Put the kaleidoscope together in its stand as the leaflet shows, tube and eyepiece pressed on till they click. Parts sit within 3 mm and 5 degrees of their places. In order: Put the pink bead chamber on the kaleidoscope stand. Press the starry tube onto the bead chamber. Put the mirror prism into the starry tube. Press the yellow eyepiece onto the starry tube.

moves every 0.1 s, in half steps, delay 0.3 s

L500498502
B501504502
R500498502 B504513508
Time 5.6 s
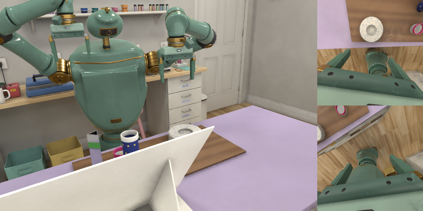C520 R415530472500600500403500476110e348500476 L515555466500600501403500477110e554520523

B509525515
B513537522
R506500501 B515546527
L502500502 B517552530
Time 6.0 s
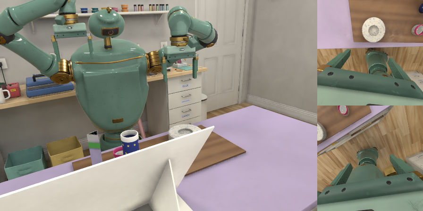C520 R420530471501600500403501475110e352500475 L520555467501600501403501475110e557520525

B518556533
B518557533
B517554531
B516548528
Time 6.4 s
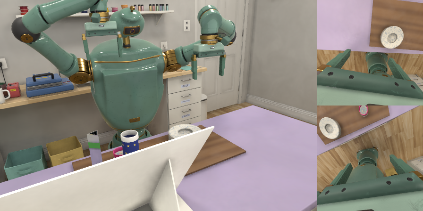C520 R451530470500600500406500467110e379500468 L551555474500600501406500467110e580520533

B513539523
B509527516
B505514509
hold
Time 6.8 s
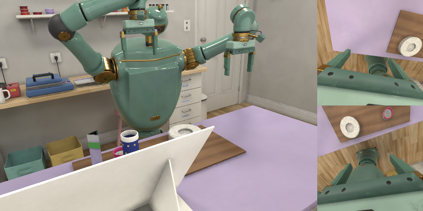C520 R484530472500600500409500459110e413500463 L583555484500600501409500459110e608520547

hold
hold
hold
R494504491498500500472
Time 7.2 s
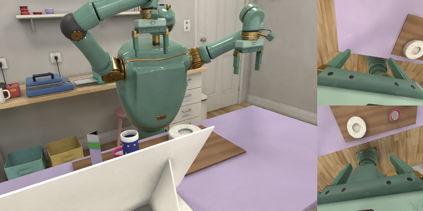C520 R491530472500600500410500457110e425500462 L590555487500600501410500457110e616520552

R486514478498502498500
R475532462495504497500
R468552447493504497500
R463566437491506497500
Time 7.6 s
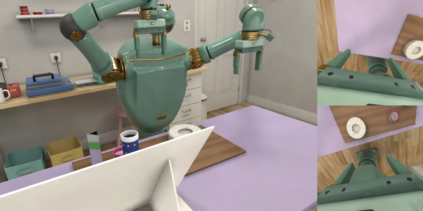C520 R490531470501600499410500457082e423501462 L590555487500600501410500457110e616520552

R462572433491506497500
R462574433491506497500
R463574435491506497500
R463574437489506498500
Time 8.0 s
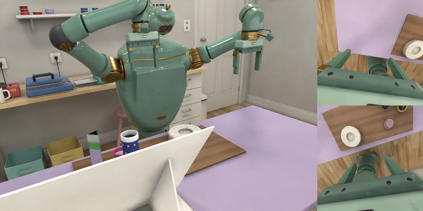C520 R483545457503600494408500461082e412511458 L590555487500600501410500457110e616520552

R463576437489506498500
R463576437491506497500
R463576437491506497500
R463576437489506498500
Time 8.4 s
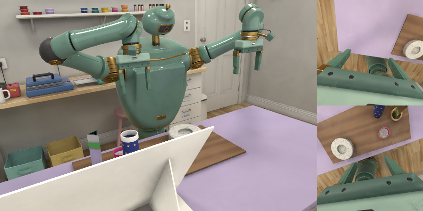C520 R476559444504599488407500464082e405519457 L590555487500600501410500457110e616520552

R463578439489506498500
R465578439489506498500
R468576443491506497500
R474566458493504497500
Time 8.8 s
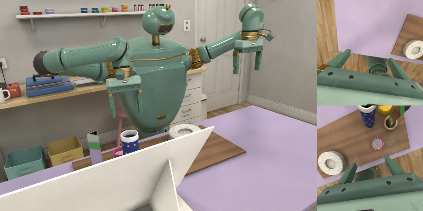C520 R468576431506598482405500469082e396530457 L590555487500600501410500457110e616520552

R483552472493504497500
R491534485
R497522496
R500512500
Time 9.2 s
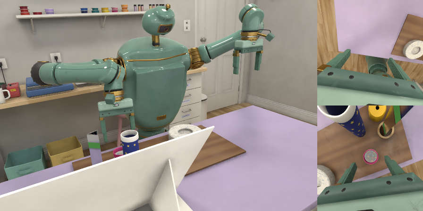C520 R462593419507597476404500473082e391540459 L590555487500600501410500457110e616520552

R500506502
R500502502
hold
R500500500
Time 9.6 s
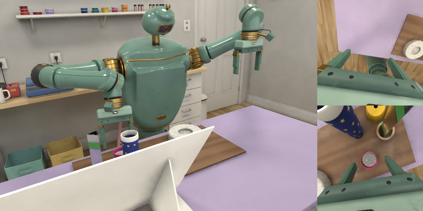C520 R462596419507597475404500473082e391542459 L590555487500600501410500457110e616520552

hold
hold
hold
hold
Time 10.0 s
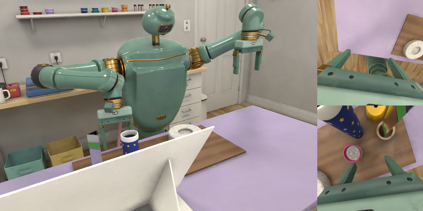C520 R462597419507597475404500473082e391542459 L590555487500600501410500457110e616520552

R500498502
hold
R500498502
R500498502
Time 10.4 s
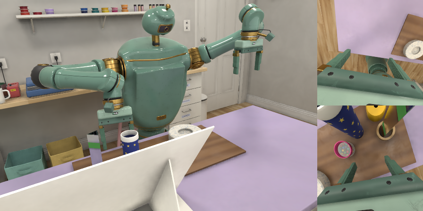C520 R462597419507597475404500473082e391542459 L590555487500600501410500457110e616520552

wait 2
R510488498
R523478494
R552476483
R579480474
R583490476
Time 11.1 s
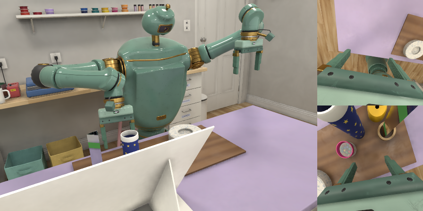C520 R464595418507597475404500473082e393541457 L590555487500600501410500457110e616520552

R572500480
R548506486
R527510491
R511508496
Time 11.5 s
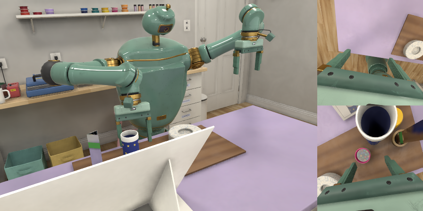C520 R479592413507597476404500473082e405538451 L590555487500600501410500457110e616520552

R504506499
R500504500
hold
hold
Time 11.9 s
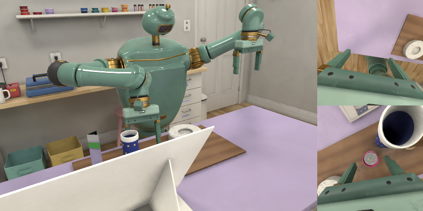C520 R484594412507597475404500473082e412538448 L590555487500600501410500457110e616520552

hold
R500512502
R500526500
R498538500
R498542500
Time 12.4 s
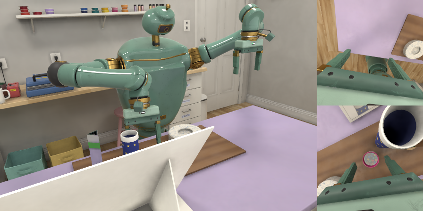C520 R484595412507597475404500473082e412538447 L590555487500600501410500457110e616520552

R498532502
R500520502
R500512502
R500506500
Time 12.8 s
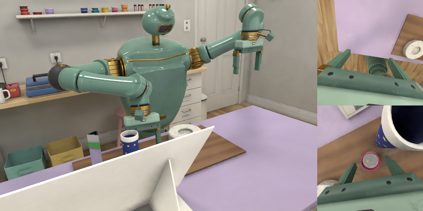C520 R484602411507597475404500473082e412542447 L590555487500600501410500457110e616520552

hold
hold
hold
R498500502500500500467
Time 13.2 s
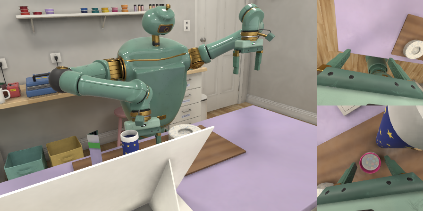C520 R484606411507597475404500473082e412544447 L590555487500600501410500457110e616520552

hold
hold
R500498500
hold
R500498500498500500493
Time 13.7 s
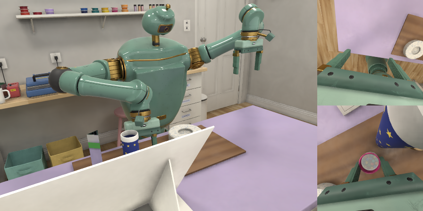C520 R484606411507597475404500473054e412544447 L590555487500600501410500457110e616520552

R503490504498498500504
R505476507500496500500
R520464521500490498500
R544454545498482498500
R564448564496476499500e532466495
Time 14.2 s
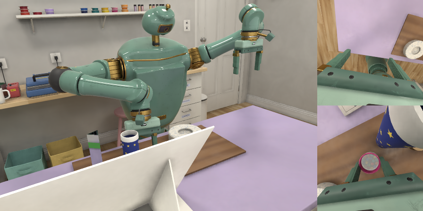C520 R485604412507596475404500472054e412543447 L590555487500600501410500457110e616520552

R573450573495472497500e542462495
R576458576495472497500e550470494
R576462578495472497500e556476492
R579466580495472497500e562478493
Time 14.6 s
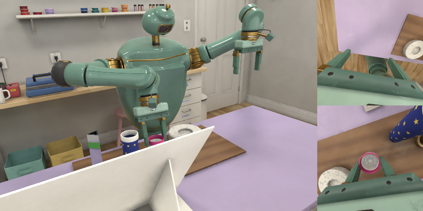C520 R497593424513596474410500456054e418536446 L590555487500600501410500457110e616519552

R581470581497472496500e564480495
R574486577497472496500e564488497
R562508566495474497500e556502496
R542524544497482496500
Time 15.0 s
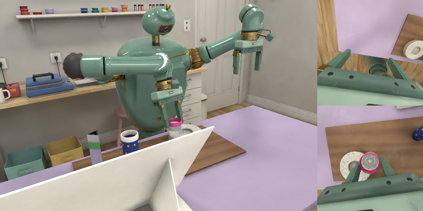C520 R512587439519594473420500441054e428532445 L590555487500600501410500457110e616520552

R520528521
R503524506500498498500
R498516500
R498508500
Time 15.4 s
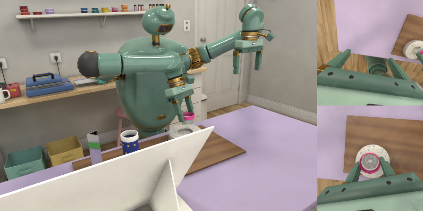C520 R523590451525593475430499429054e441532444 L590555487500600501410500457110e616520552

hold
R500500500
R500500500
hold
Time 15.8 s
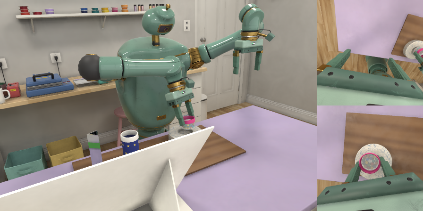C520 R523593451526593475430500428054e441534444 L590555487500600501410500457110e616519552

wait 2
R494502503
R492504503
R490506502
R492506501
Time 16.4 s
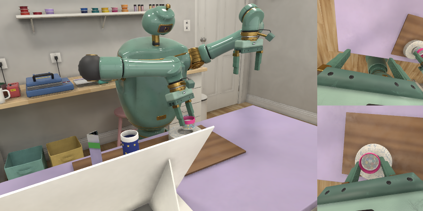C520 R523593451526593475430500428054e441534443 L590555487500600501410500457110e616519552

R492506501
R494504503
R496504503
R498506502
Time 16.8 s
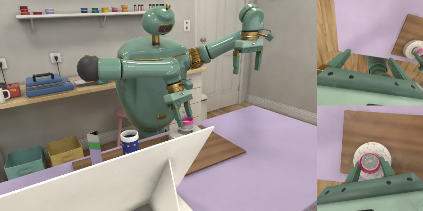C520 R522594451526593475430500428054e439535443 L590555487500600501410500457110e616520552

R498506502
R498506502
R496504503
R495502505
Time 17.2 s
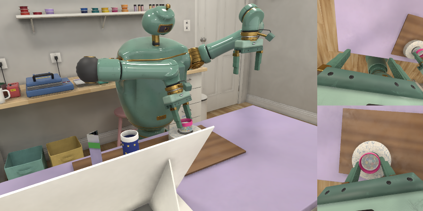C520 R521596451525593475430500428054e439535443 L590555487500600501410500457110e616519552

R496502503505500503500
R500502500508500509500
R502504500510500510500
R502504500510500509500
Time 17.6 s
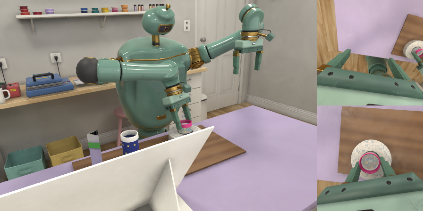C520 R520597452526593475430500428054e439536443 L590555487500600501410500457110e616520552

R502508500505500505500
R500510500
R500508502500500500500
R500504502
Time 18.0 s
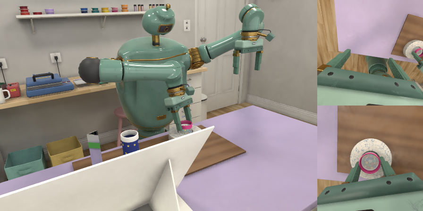C520 R521598451519596482430500428054e442536443 L590555487500600501410500457110e616519552

R500502500
hold
hold
R500500500500500500518
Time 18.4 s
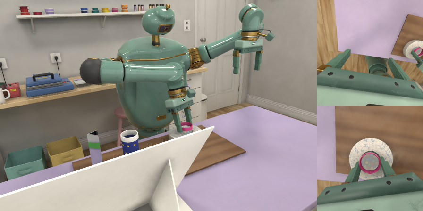C520 R521600452518597482430500428054e442537443 L590555487500600501410500457110e616519552

hold
hold
hold
R498492502
R498478502
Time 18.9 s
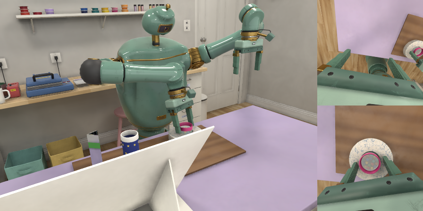C520 R521600451518597482430500428072e442537443 L590555487500600501410500457110e616520552

R495458493500504500500
R484436480500512500500
R469430461500522500500
R455436441500530500500
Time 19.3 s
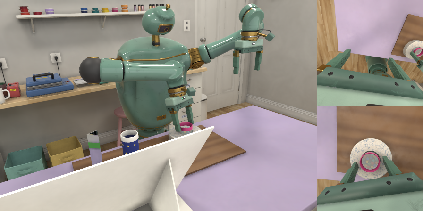C520 R521597451518597482430500429072e442536443 L590555487500600501410500457110e616520552

R445444428500532500500
R440450425500532500500
R440456423498532500500
R440460421498534502500
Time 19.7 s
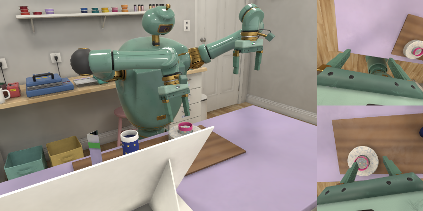C520 R512582439515597479417500444072e432528445 L590555487500600501410500457110e616520552

R439460419500534502500
R437462419500532500500
R435464420498532500500
R435468420498534502500
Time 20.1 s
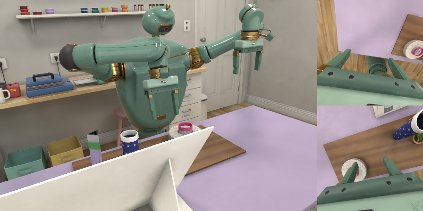C520 R501574424510597476407500464072e425525447 L590555487500600501410500457110e616520552

R437470419498534502500
R437474419498532502500
R445482428498528500500
R458498446498522500500
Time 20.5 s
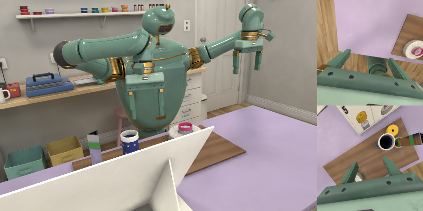C520 R485566405503597475400500491072e420522450 L590555487500600501410500457110e616520552

R474510468498514502500
R490516488
R500514498
R500508500
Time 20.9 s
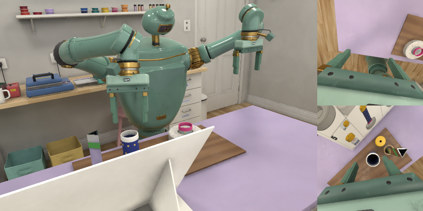C520 R476564393499597475400501506072e420522450 L590555487500600501410500457110e616520552

R500504502
R500504502
hold
hold
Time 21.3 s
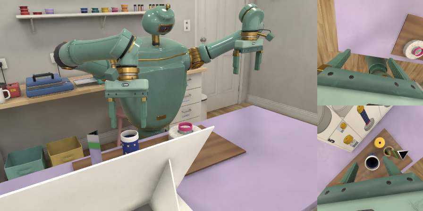C520 R476567392498597475400500508072e420523449 L590555487500600501410500457110e616520552

hold
R497508507
R496520513
R496538511
R497550507
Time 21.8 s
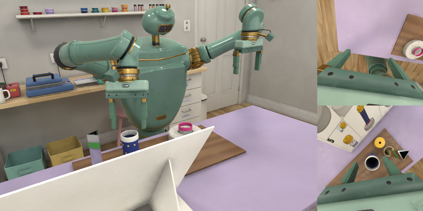C520 R476567392498597475400500507072e420524449 L590555487500600501410500457110e616519552

R499550504
R500540502
R500526502
R500516502
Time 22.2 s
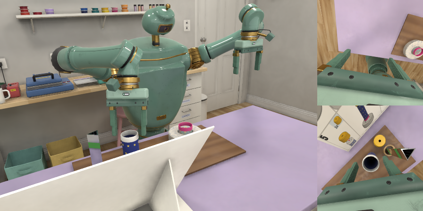C520 R475575394498597474400500507072e417527448 L590555487500600501410500457110e616520552

R498510502
hold
R500500500
hold
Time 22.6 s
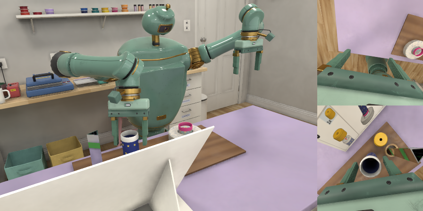C520 R475582394498597475400500507072e416531448 L590555487500600501410500457110e616519552

hold
hold
R498498502500500500471
hold
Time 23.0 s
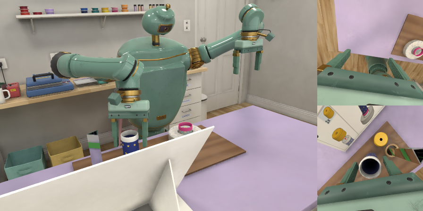C520 R475583394498597475400500507072e416531448 L590555487500600501410500457110e616519552

hold
hold
R500490500
R500476500498500500493
R506454509498496500504
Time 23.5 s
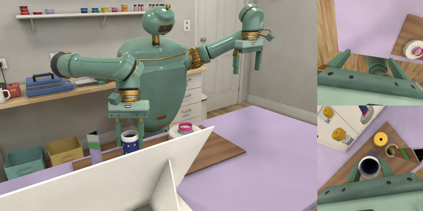C520 R475583394498597475400500507049e416531448 L590555487500600501410500457110e616519552

R516434522500490498500
R531432541498484498500
R550450566496474499500
R563466583496468499500
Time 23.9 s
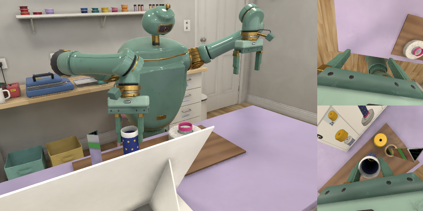C520 R476578395498597474400500506048e416528448 L590555487500600501410500457110e616520552

R568472588498466498500
R570474589498466498500
R570476591498466498500e524490498
R570478591498466498500
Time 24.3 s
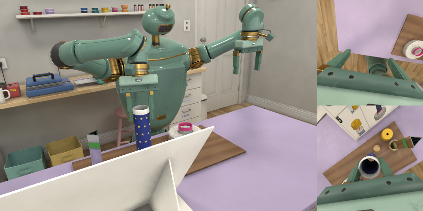C520 R486567407504596471401501489048e417522450 L590555487500600501410500457110e616519552

R569482592498466498500
R570482591495466497500
R570484591495466497500
R566492586498466498500
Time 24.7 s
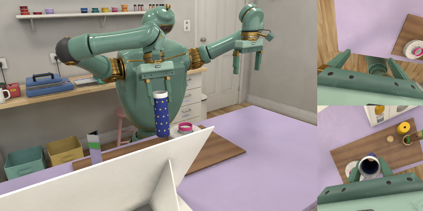C520 R500562426512595471407500464048e423519450 L590555487500600501410500457110e616520552

R558502575498470498500
R540512554500480498500
R519520525500490498500
R503522506
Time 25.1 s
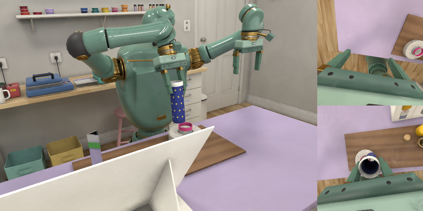C520 R515559446520594471419499442048e433515450 L590555487500600501410500457110e616520552

R498516500
R500506500
R500502502
R498502502
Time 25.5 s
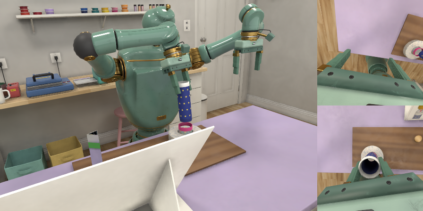C520 R520563452523593472425500434048e438517450 L590555487500600501410500457110e616520552

hold
hold
hold
R498504502
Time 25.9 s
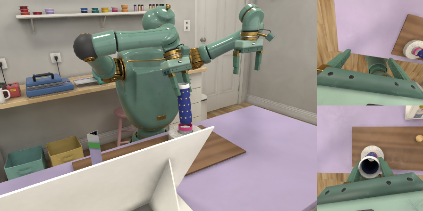C520 R520564452523593473424500435048e438517449 L590555487500600501410500457110e616520552

R499508504
R499510504
R499510504498500500500
R498510502
R498508502
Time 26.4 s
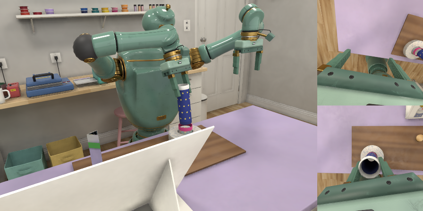C520 R520565453523593473424500435048e438518449 L590555487500600501410500457110e616520552

R496504503
R497502505
R500502502505500503500
R505502495509500507500
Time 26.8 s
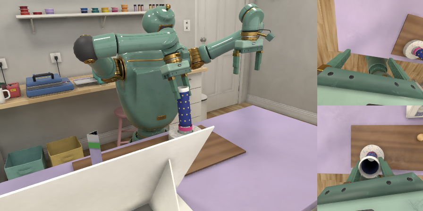C520 R520567453523593472424499435048e438519449 L590555487500600501410500457110e616520552

R509504490512500508500
R509504490510500509500
R505502495
hold
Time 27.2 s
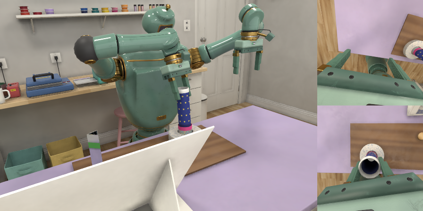C520 R520568452520595476424500434048e440519448 L590555487500600501410500457110e616520552

R500498500500500500500
hold
hold
R498506502
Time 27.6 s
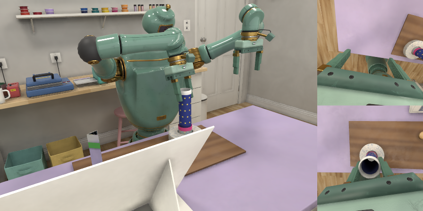C520 R521569451517596479424499435048e441519448 L590555487500600501410500457110e616520552

R498512502
R500512500
R500510500
R498514502
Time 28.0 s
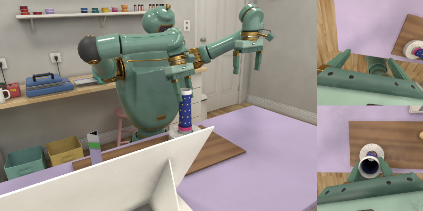C520 R521569451517596479424499435048e441520448 L590555487500600501410500457110e616520552

R498518500
R500520500
R500520500
hold
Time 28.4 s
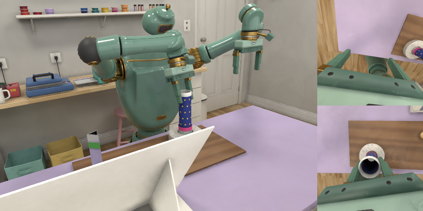C520 R521571451518596479424499434049e441520448 L590555488500600501410500457110e616520552

hold
R498508500
R498502500
R498496500
R498492502
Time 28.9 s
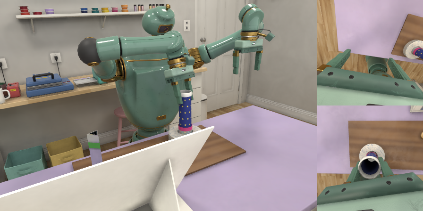C520 R522571451518596479424500435048e441521448 L590555488500600501410500457110e616520552

hold
R498494502
hold
hold
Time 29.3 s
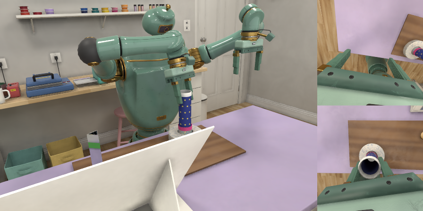C520 R521571451517596479424499434048e441520448 L590555487500600501410500457110e616520552

hold
R500502502
R500504502
R498504502
R498502502
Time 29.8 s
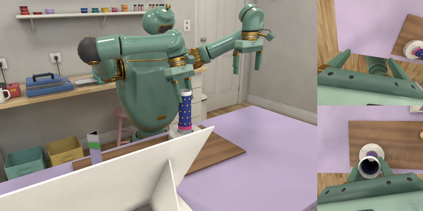C520 R521570451517596479424499435048e441520448 L590555487500600501410500457110e616520552

hold
hold
R500500500500500500517
hold
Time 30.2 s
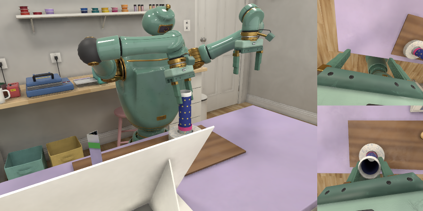C520 R521571451517596479424499435048e441520448 L590555487500600501410500457110e616520552

hold
hold
R498496502
R498484502
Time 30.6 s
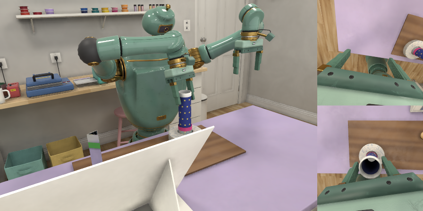C520 R521571451517596479424499435065e442520448 L590555487500600501410500457110e616520552

R498466502
R498440500500504500500
R495422497500508500500
R479428481500520500500
R460446466500532500500
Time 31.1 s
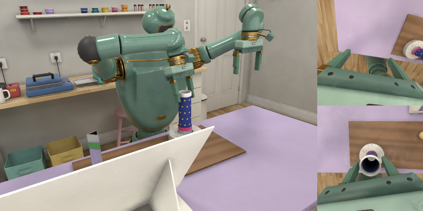C520 R521566451517596479424499435065e441517450 L590555487500600501410500457110e616520552

R446466455502536500500
R439478450500538500500
R436488448500538502500
R436494448500536502500
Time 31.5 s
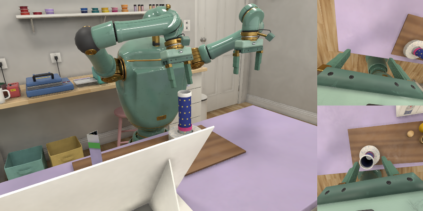C520 R517554447514596477416500446065e438511452 L590555487500600501410500457110e616520552

R436496448498536500500
R436500448498538500500
R436502448500538502500
R436504448500536502500
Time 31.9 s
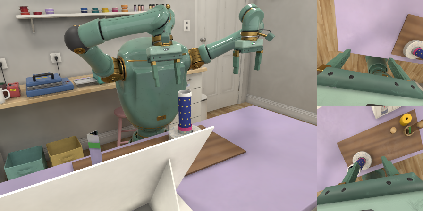C520 R504551436507597475404500471065e429510454 L590555487500600501410500457110e616520552

R437506450500536500500
R435506450498536500500
R435506450498538500500
R437508450500538500500
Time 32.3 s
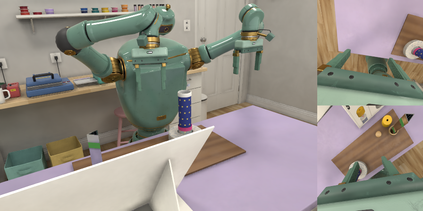C520 R490551424500597474400500499065e421512455 L590555487500600501410500457110e616520552

R439512450500536502500
R437514450500536502500
R437514452498536500500
R439514452498536500500
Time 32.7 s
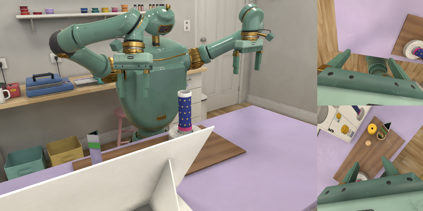C520 R476553413494597475404500527065e415514455 L590555487500600501410500457110e616520552

R439516452498538500500
R442518455500536500500
R451522464500530502500
R465526476498522502500
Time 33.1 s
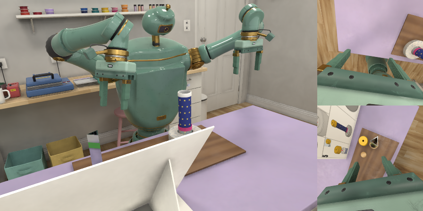C520 R461557401486597479416500555065e412517455 L590555487500600501410500457110e616520552

R483524487498512500500
R495518497
R500512502
R500508502
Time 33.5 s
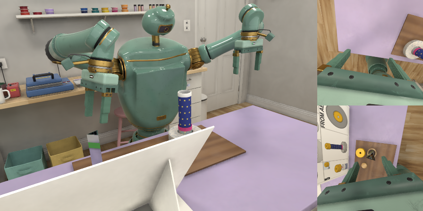C520 R452561394482597482429499570065e411519454 L590555487500600501410500457110e616520552

hold
hold
R500500502
hold
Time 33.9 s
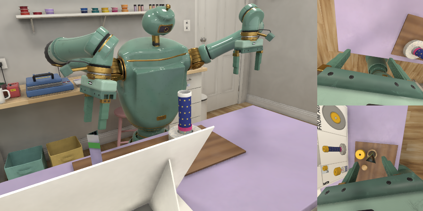C520 R452565393482597482430500571065e411521453 L590555487500600501410500457110e616520552

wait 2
R500512500500498500500
R500524498
R500526498500498500500
R500522500
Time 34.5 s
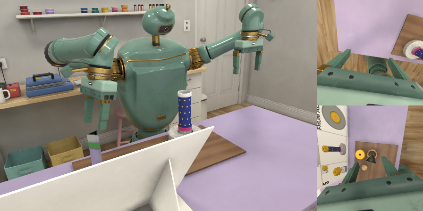C520 R452565393482597482429500571065e411521453 L590555487500600501410500457110e616520552

R498514502
R498508502
hold
R500500500
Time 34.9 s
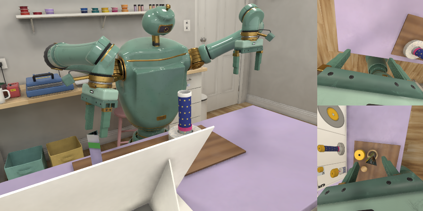C520 R452571393482597482429500570065e410524452 L590555487500600501410500457110e616520552

hold
R500500502
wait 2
R500498500500498500460
hold
R500498502500500500500
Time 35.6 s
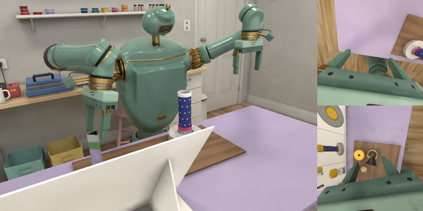C520 R452572393482597482429500570065e409525452 L590555487500600501410500457110e616520552

hold
R498496502
R498484500500500500495
R500466500
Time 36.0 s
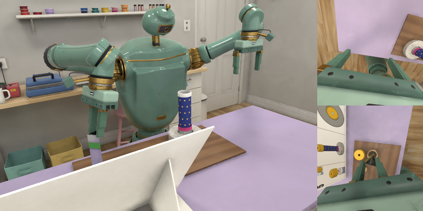C520 R452572393482597482428500570030e410525452 L590555487500600501410500457110e616520552

R503436504
R508414509500496500500e514464512
R528412524500488500500
R550422542500480500500
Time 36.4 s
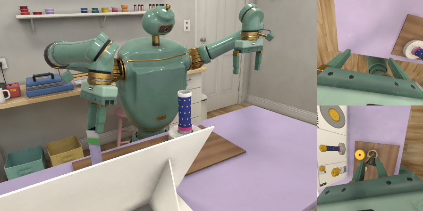C520 R452567393482597482428500570030e410523453 L590555487500600501410500457110e616520552

R566430554498476500500
R571436559500476500500
R571442561502478500500
R574444562500478500500
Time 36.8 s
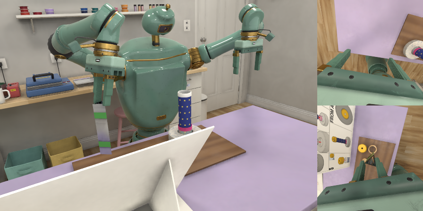C520 R460549399484597480421500561030e414514455 L590555487500600501410500457110e616520552

R574446562500478500500
R574448562500476500500
R576450564502476498500
R576452566502476498500
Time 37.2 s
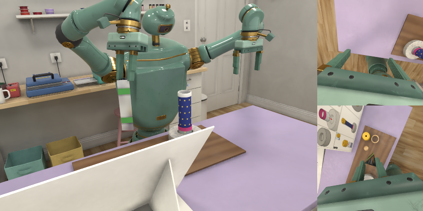C520 R476537412488596477412500547030e421505459 L590555487500600501410500457110e616520552

R576452566500478500500
R576454564500478500500
R578456566500476500500e559478522
R578460566500476498500
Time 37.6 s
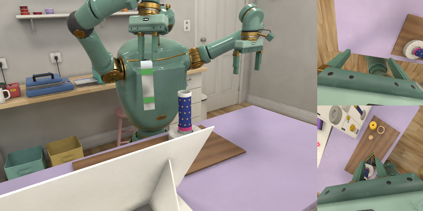C520 R492526426492597476405500531030e431498463 L590555487500600501410500457110e616520552

R579466568500478498500
R576472566500478500500
R564490556500480500500
R548510543500484498500
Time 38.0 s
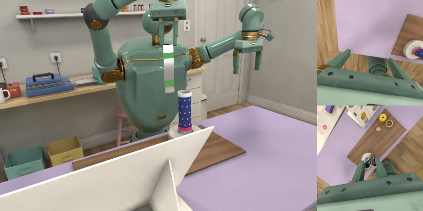C520 R509517440496597474401500513030e444492468 L590555487500600501410500457110e616519552

R526522522
R507522507
R498516500
R498508500
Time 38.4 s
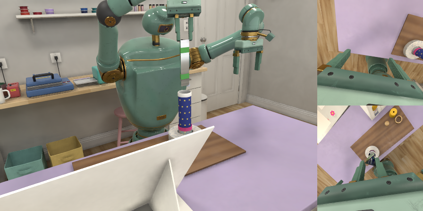C520 R522517451500597474400500500030e455491472 L590555487500600501410500457110e616519552

R498504500
hold
hold
R500500502
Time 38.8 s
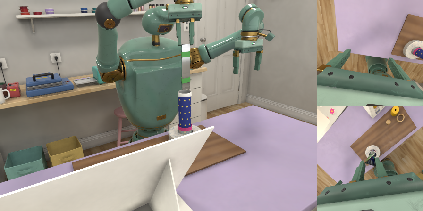C520 R522520451500597474400500500030e455492471 L590555487500600501410500457110e616519552

hold
hold
hold
R498500502
R498504502
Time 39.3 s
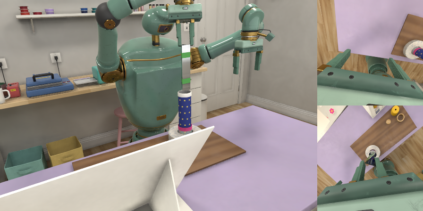C520 R522520451500597474400500500030e455492471 L590555487500600501410500457110e616519552

R498508502
R500510502
R500508502
R498506502
R498508502
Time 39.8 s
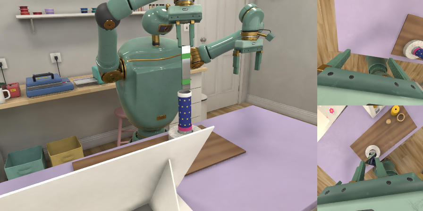C520 R522521452500597474400500500030e454493470 L590555487500600501410500457110e616519552

R498508500
R500504500
hold
hold
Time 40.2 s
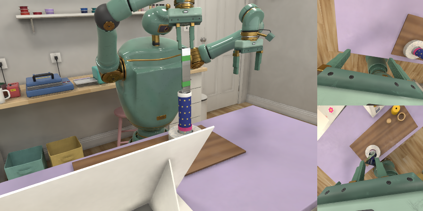C520 R522523452500597474400500500030e454493469 L590555487500600501410500457110e616519552

hold
R498514502
R498532502
R498550500
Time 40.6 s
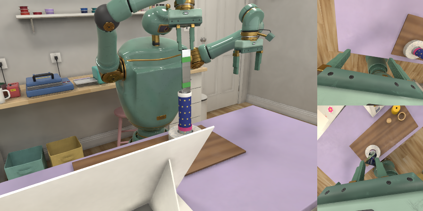C520 R522524452500597474400500500030e454494468 L590555487500600501410500457110e616519552

R500564500502498502500
R500572502e495544460
R498574502
R498574502
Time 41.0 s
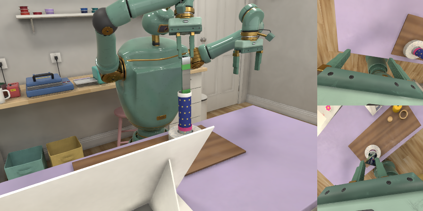C520 R522534452500597474400500500030e452499463 L590555487500600501410500457110e616520552

R498572502
R498564502
R498554502
R500538502
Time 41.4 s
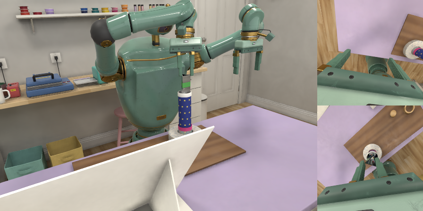C520 R522549452500597475400500500030e452506457 L590555487500600501410500457110e616519552

R500524502
R498512502
R498506500
hold
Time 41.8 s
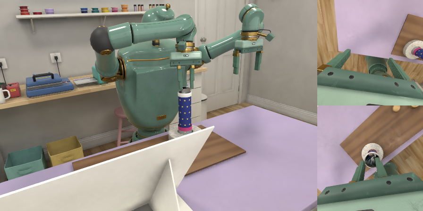C520 R522559452500597475400500500030e452512453 L590555487500600501410500457110e616519552

hold
R500500500500500500500
hold
hold
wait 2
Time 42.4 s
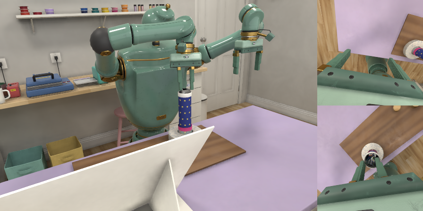C520 R522560452500597475400500500030e452513452 L590555487500600501410500457110e616520552

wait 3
R500498500500500500540
R500500500500500500540
R498500500500500500540
R498498502500500500526
hold
hold
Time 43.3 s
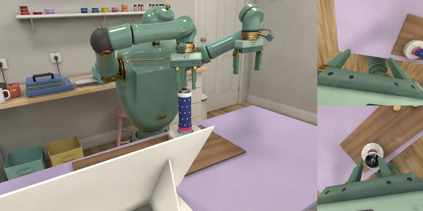C520 R522560452500597475400500500059e452513453 L590555487500600501410500457110e616519552

hold
R500492500
R500482500
R494478479
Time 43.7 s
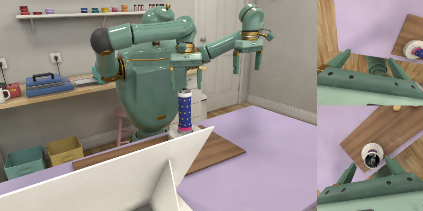C520 R522560452500597475400500500085e452513453 L590555487500600501410500457110e616519552

R487482445498500500500
R476496417496500499500
R468512406496500499500
R461526405496500501500
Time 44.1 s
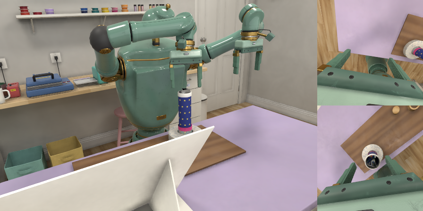C520 R522556448500597475400500499085e451512453 L590555488500600501410500457110e616519552

R458530408494502501500
R452534411
R447536414496500499500
R441538419
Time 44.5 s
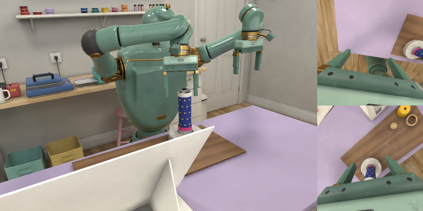C520 R515560428500596472400500500085e444514451 L590555487500600501410500457110e616519552

R438538423494500501500
R436540426494500501500
R433540430
R428542433496500501500
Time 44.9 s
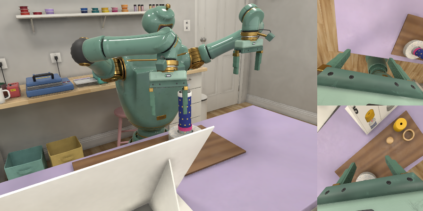C520 R503568410500595470400500500085e436521448 L590555487500600501410500457110e616519552

R424542438494500501500
R421544443
R420542447496500499500
R419544451496500499500
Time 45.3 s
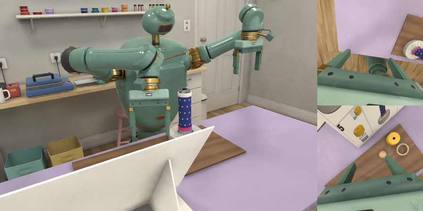C520 R488577394500594467400500500085e426527446 L590555487500600501410500457110e616519552

R416546458496500501500
R426544468496500501500
R446540479
R468532489
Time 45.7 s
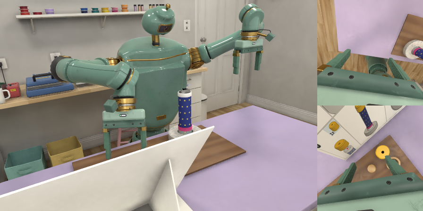C520 R469589382500593464400500500085e413536447 L590555487500600501410500457110e616519552

R487524498498500500500
R498514500
R500508502
hold
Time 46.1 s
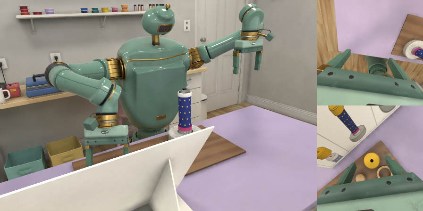C520 R461596378500593463400500500085e409540448 L590555487500600501410500457110e616519552

R500502502
hold
hold
R500500502
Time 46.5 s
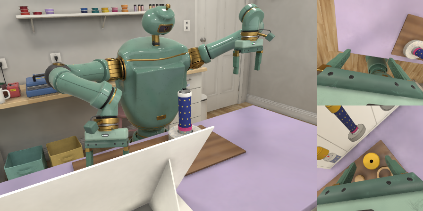C520 R461597378500593463400500500085e409541448 L590555487500600501410500457110e616519552

R498510502
R498524500
R498538500
R498544502
R498534502
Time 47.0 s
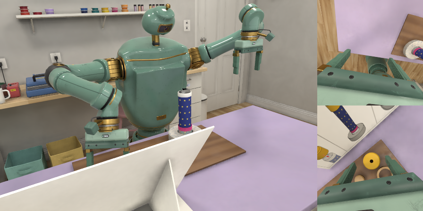C520 R461599379500593463400500500085e409542448 L590555487500600501410500457110e616519552

R498520500
R500510500
R500506502
hold
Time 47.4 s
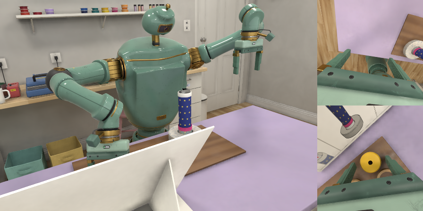C520 R461607379500593463400500500085e409545448 L590555487500600501410500457110e616519552

hold
hold
hold
R498498500500500500461
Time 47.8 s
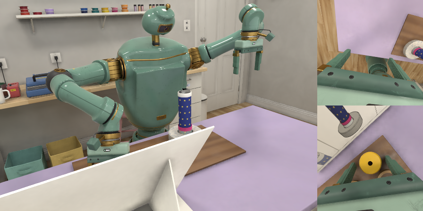C520 R461609379500593463400500500085e409546448 L590555487500600501410500457110e616519552

hold
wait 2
R500498502
R500484502
R503466504500498500500
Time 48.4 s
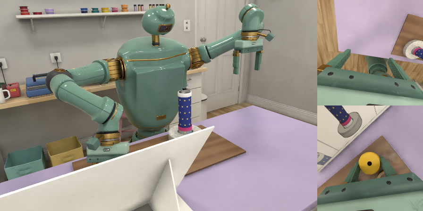C520 R460609378500593463400500500057e409546448 L590555487500600501410500457110e616519552

R513440514498494500500
R525418528498490500500
R536412545498486500500
R544416555498486498500
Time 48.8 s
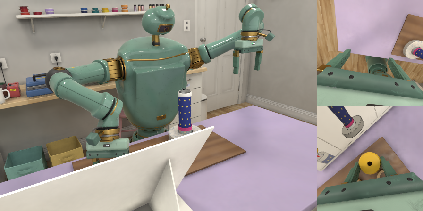C520 R462602380501593462400500498057e408543449 L590555487500600501410500457110e616519552

R551424562498486498500
R556428565500486498500
R559432571500486500500
R561436573498486500500
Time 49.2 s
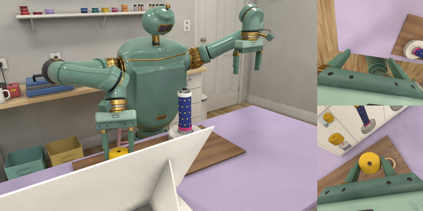C520 R469586389505592460401500489057e406536450 L590555487500600501410500457110e616519552

R562440575498486498500
R562442577498486498500
R564446578498486498500
R566448578498484498500
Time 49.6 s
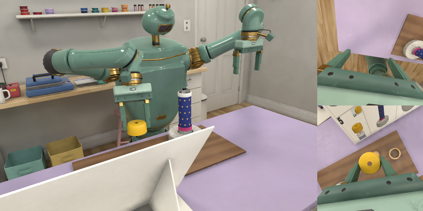C520 R482572404509591459402500478057e409529451 L590555487500600501410500457110e616519552

R566450580500484500500
R565452582500486500500
R567456582498486498500
R567460582498486498500
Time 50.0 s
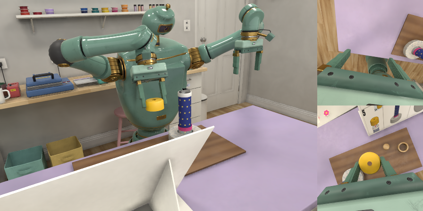C520 R495560421514590459405500468057e415521451 L590555487500600501410500457110e616519552

R567464584498486498500
R567470582498486498500e562480504
R557492571498486498500e557492500
R544512553500490498500e543496501
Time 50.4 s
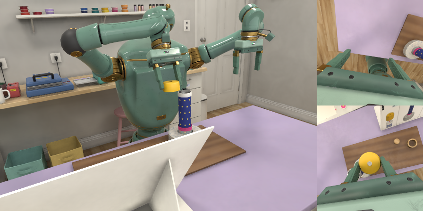C520 R510551438519589459409500458057e427513453 L590555487500600501410500457110e616519552

R523520530500494498500e524504498
R506522511
R500518500
R498510498
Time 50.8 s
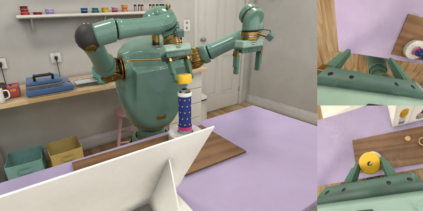C520 R521551452523588459413500451057e439509454 L590555487500600501410500457110e616519552

R498504502
R500502502
hold
hold
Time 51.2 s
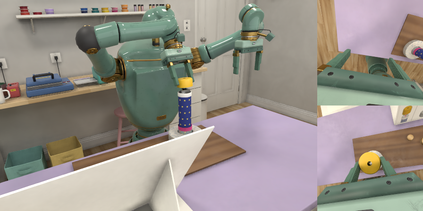C520 R521554452523588459413500450057e440511452 L590555487500600501410500457110e616520552

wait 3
R498498500
R496498501
hold
hold
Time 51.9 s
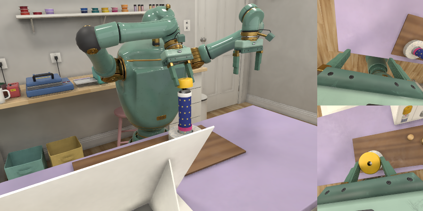C520 R521555452523588459413500450057e440511452 L590555487500600501410500457110e616520552

hold
R498504500
R496508501
R496510499
R496510499
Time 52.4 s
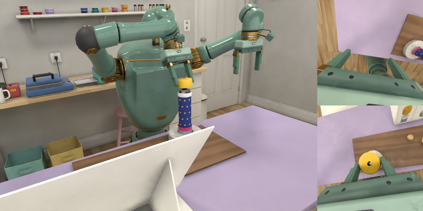C520 R521554452523588459413500450057e440511452 L590555487500600501410500457110e616520552

R496510501
R498510500
R498508500
R500508500
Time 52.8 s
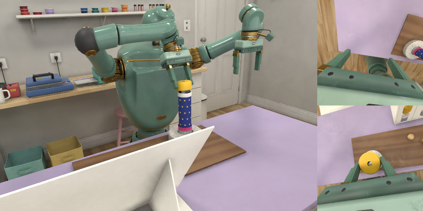C520 R520557452523588459413500450057e439512452 L590555487500600501410500457110e616520552

R502504498
R501502496
R502502498505500503500
R500504500509500507500
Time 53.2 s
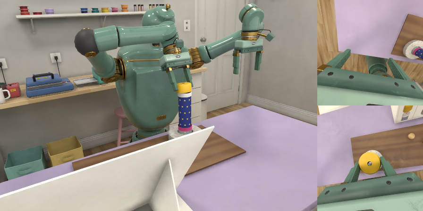C520 R520559452523588459413500450057e439513451 L590555487500600501410500457110e616520552

R500506500511500506500
R498508502511500506500
R498506500507500505500
R500506500
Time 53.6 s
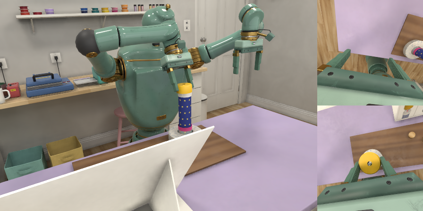C520 R520559451521591463413500450057e440514451 L590555487500600501410500457110e616520552

hold
hold
R498496500498500500500
R498488500496500499500
R498478502491500495500
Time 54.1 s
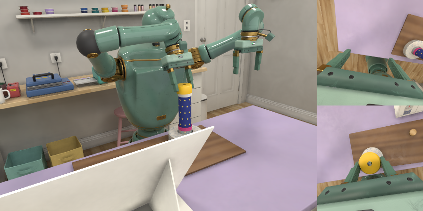C520 R520560451519593467413500450057e440514451 L590555487500600501410500457110e616520552

R497476505489500494500
R497482505491500495500
R498488502495500497500
R500492502498500498500
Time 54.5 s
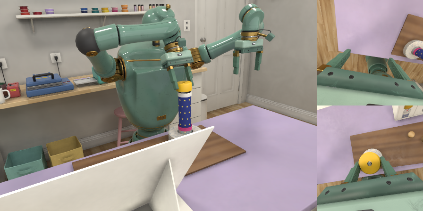C520 R520557451521591463413500450057e440513451 L590555487500600501410500457110e616520552

R500494502498500498500
hold
R498498500
hold
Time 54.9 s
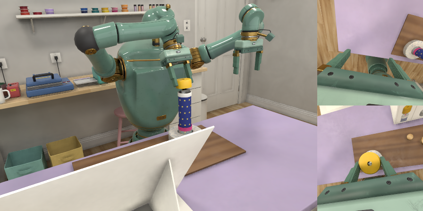C520 R520555452523589460413500450057e439511452 L590555487500600501410500457110e616520552

hold
R498498502498500500500
hold
hold
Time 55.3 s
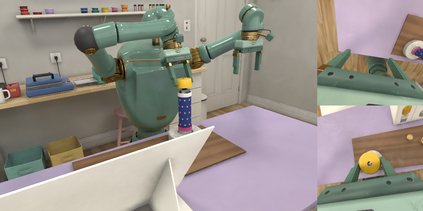C520 R520554452523589460413500450057e438511452 L590555487500600501410500457110e616520552

hold
R500504502
R502510502
R502512502
R500510502
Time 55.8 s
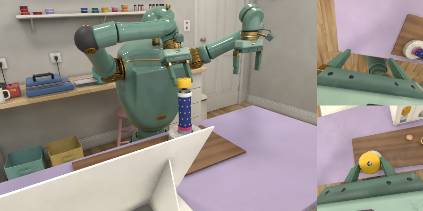C520 R520554452523588459413500450057e439511452 L590555487500600501410500457110e616520552

R500510502
R500510502
R500510502
R500508500
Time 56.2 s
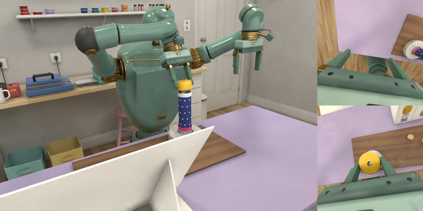C520 R520557452523588459413499450057e439512452 L590555487500600501410500457110e616520552

R500504498
R501502496502500500500
R502502498506500501500
R500504500509500505500
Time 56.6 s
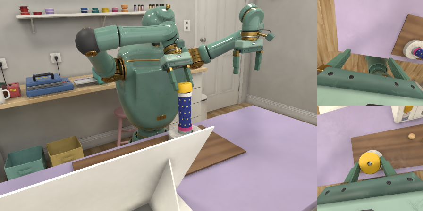C520 R520559452523588459413499450057e439513451 L590555487500600501410500457110e616520552

R500504500511500506500
R500504502511500506500
R498502502507500505500
R498500502
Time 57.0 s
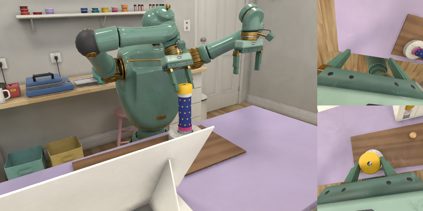C520 R521560451522590463413500450057e440514451 L590555487500600501410500457110e616520552

hold
hold
R500504500
R500508500
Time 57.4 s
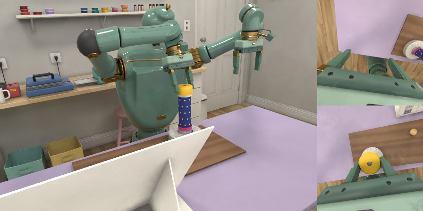C520 R521561451519593468413500450057e441514451 L590555487500600501410500457110e616520552

R498510502
R498510502
R498512502
R500518500
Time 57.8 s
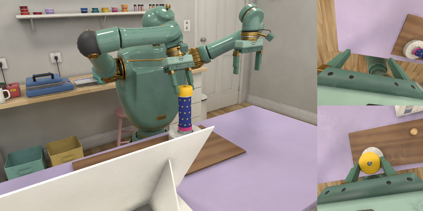C520 R521562451519593467413500450057e441515450 L590555487500600501410500457110e616520552

R500520500
R498520500
hold
hold
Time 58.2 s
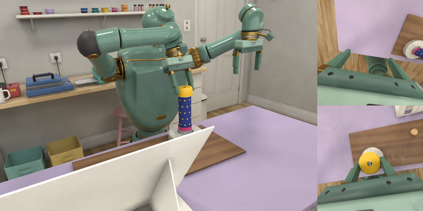C520 R521562451519592467413500450057e441515450 L590555488500600501410500457110e616520552

R500512500
R500504500
R500498500
R498494500
R498492502
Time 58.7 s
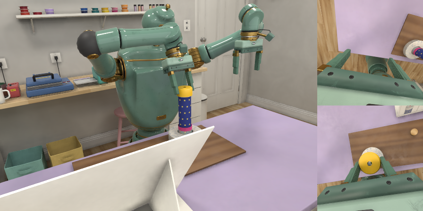C520 R521562451519592467413500450057e441515450 L590555487500600501410500457110e616520552

R498492502
hold
hold
hold
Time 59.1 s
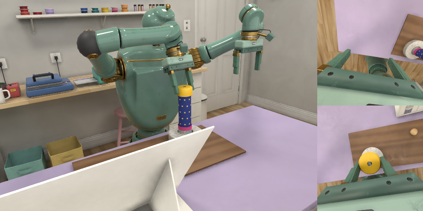C520 R521561451519593467413500450057e441515450 L590555487500600501410500457110e616520552

R500502502
R500504502
R498504502
R498502502
hold
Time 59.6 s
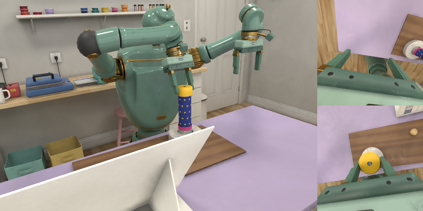C520 R521562451519593467413500450057e441515451 L590555487500600501410500457110e616520552

hold
R498500500502500500538
hold
hold
R500498502
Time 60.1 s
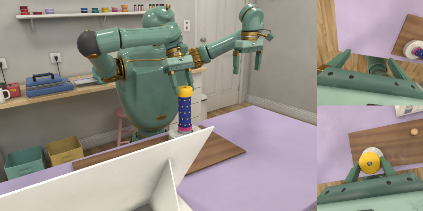C520 R521562451519593467413500450057e441515450 L590555487500600501410500457110e616520552

R500490502
R500476502
R494458511
R486438527
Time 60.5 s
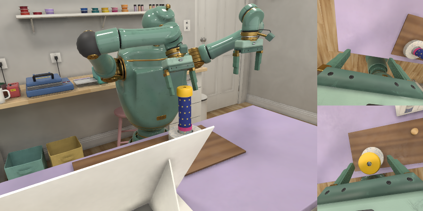C520 R521562451519593468413500450095e441515450 L590555487500600501410500457110e616520552

R472434547
R458450572
R455470579
R461484570
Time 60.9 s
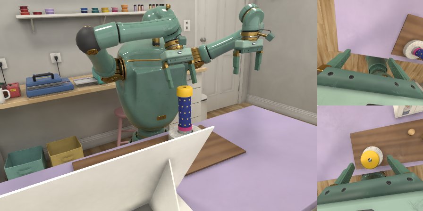C520 R519554454519593468413500450095e440511453 L590555487500600501410500457110e616520552

R472496549e494496503
R481506530
R491508516
R495508507
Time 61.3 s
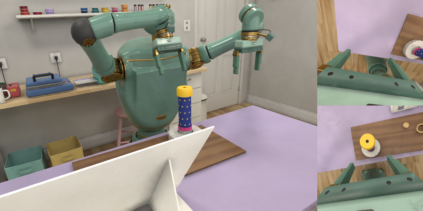C520 R511546469519593467413500450095e435504457 L590555487500600501410500457110e616520552

hold
R500502502
hold
hold
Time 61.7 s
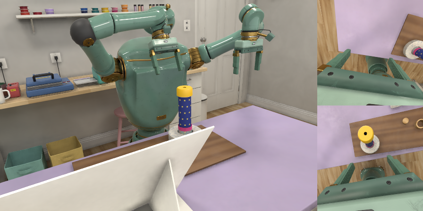C520 R508548473519593468413500450095e435505456 L590555487500600501410500457110e616520552

hold
hold
hold
hold
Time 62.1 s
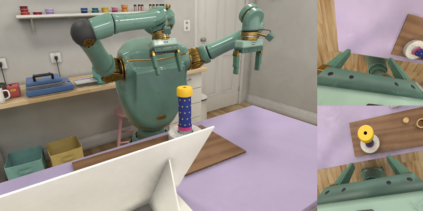C520 R508548473519593468413500450095e435505456 L590555487500600501410500457110e616519552

hold
hold
hold
hold
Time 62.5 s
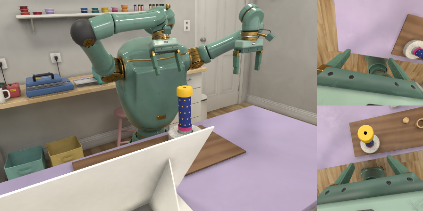C520 R508548473519593468413500450095e435505456 L590555487500600501410500457110e616519552

hold
hold
hold
hold
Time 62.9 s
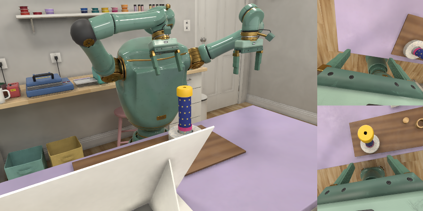C520 R508548473519593468413500450095e435505456 L590555487500600501410500457110e616519552

done
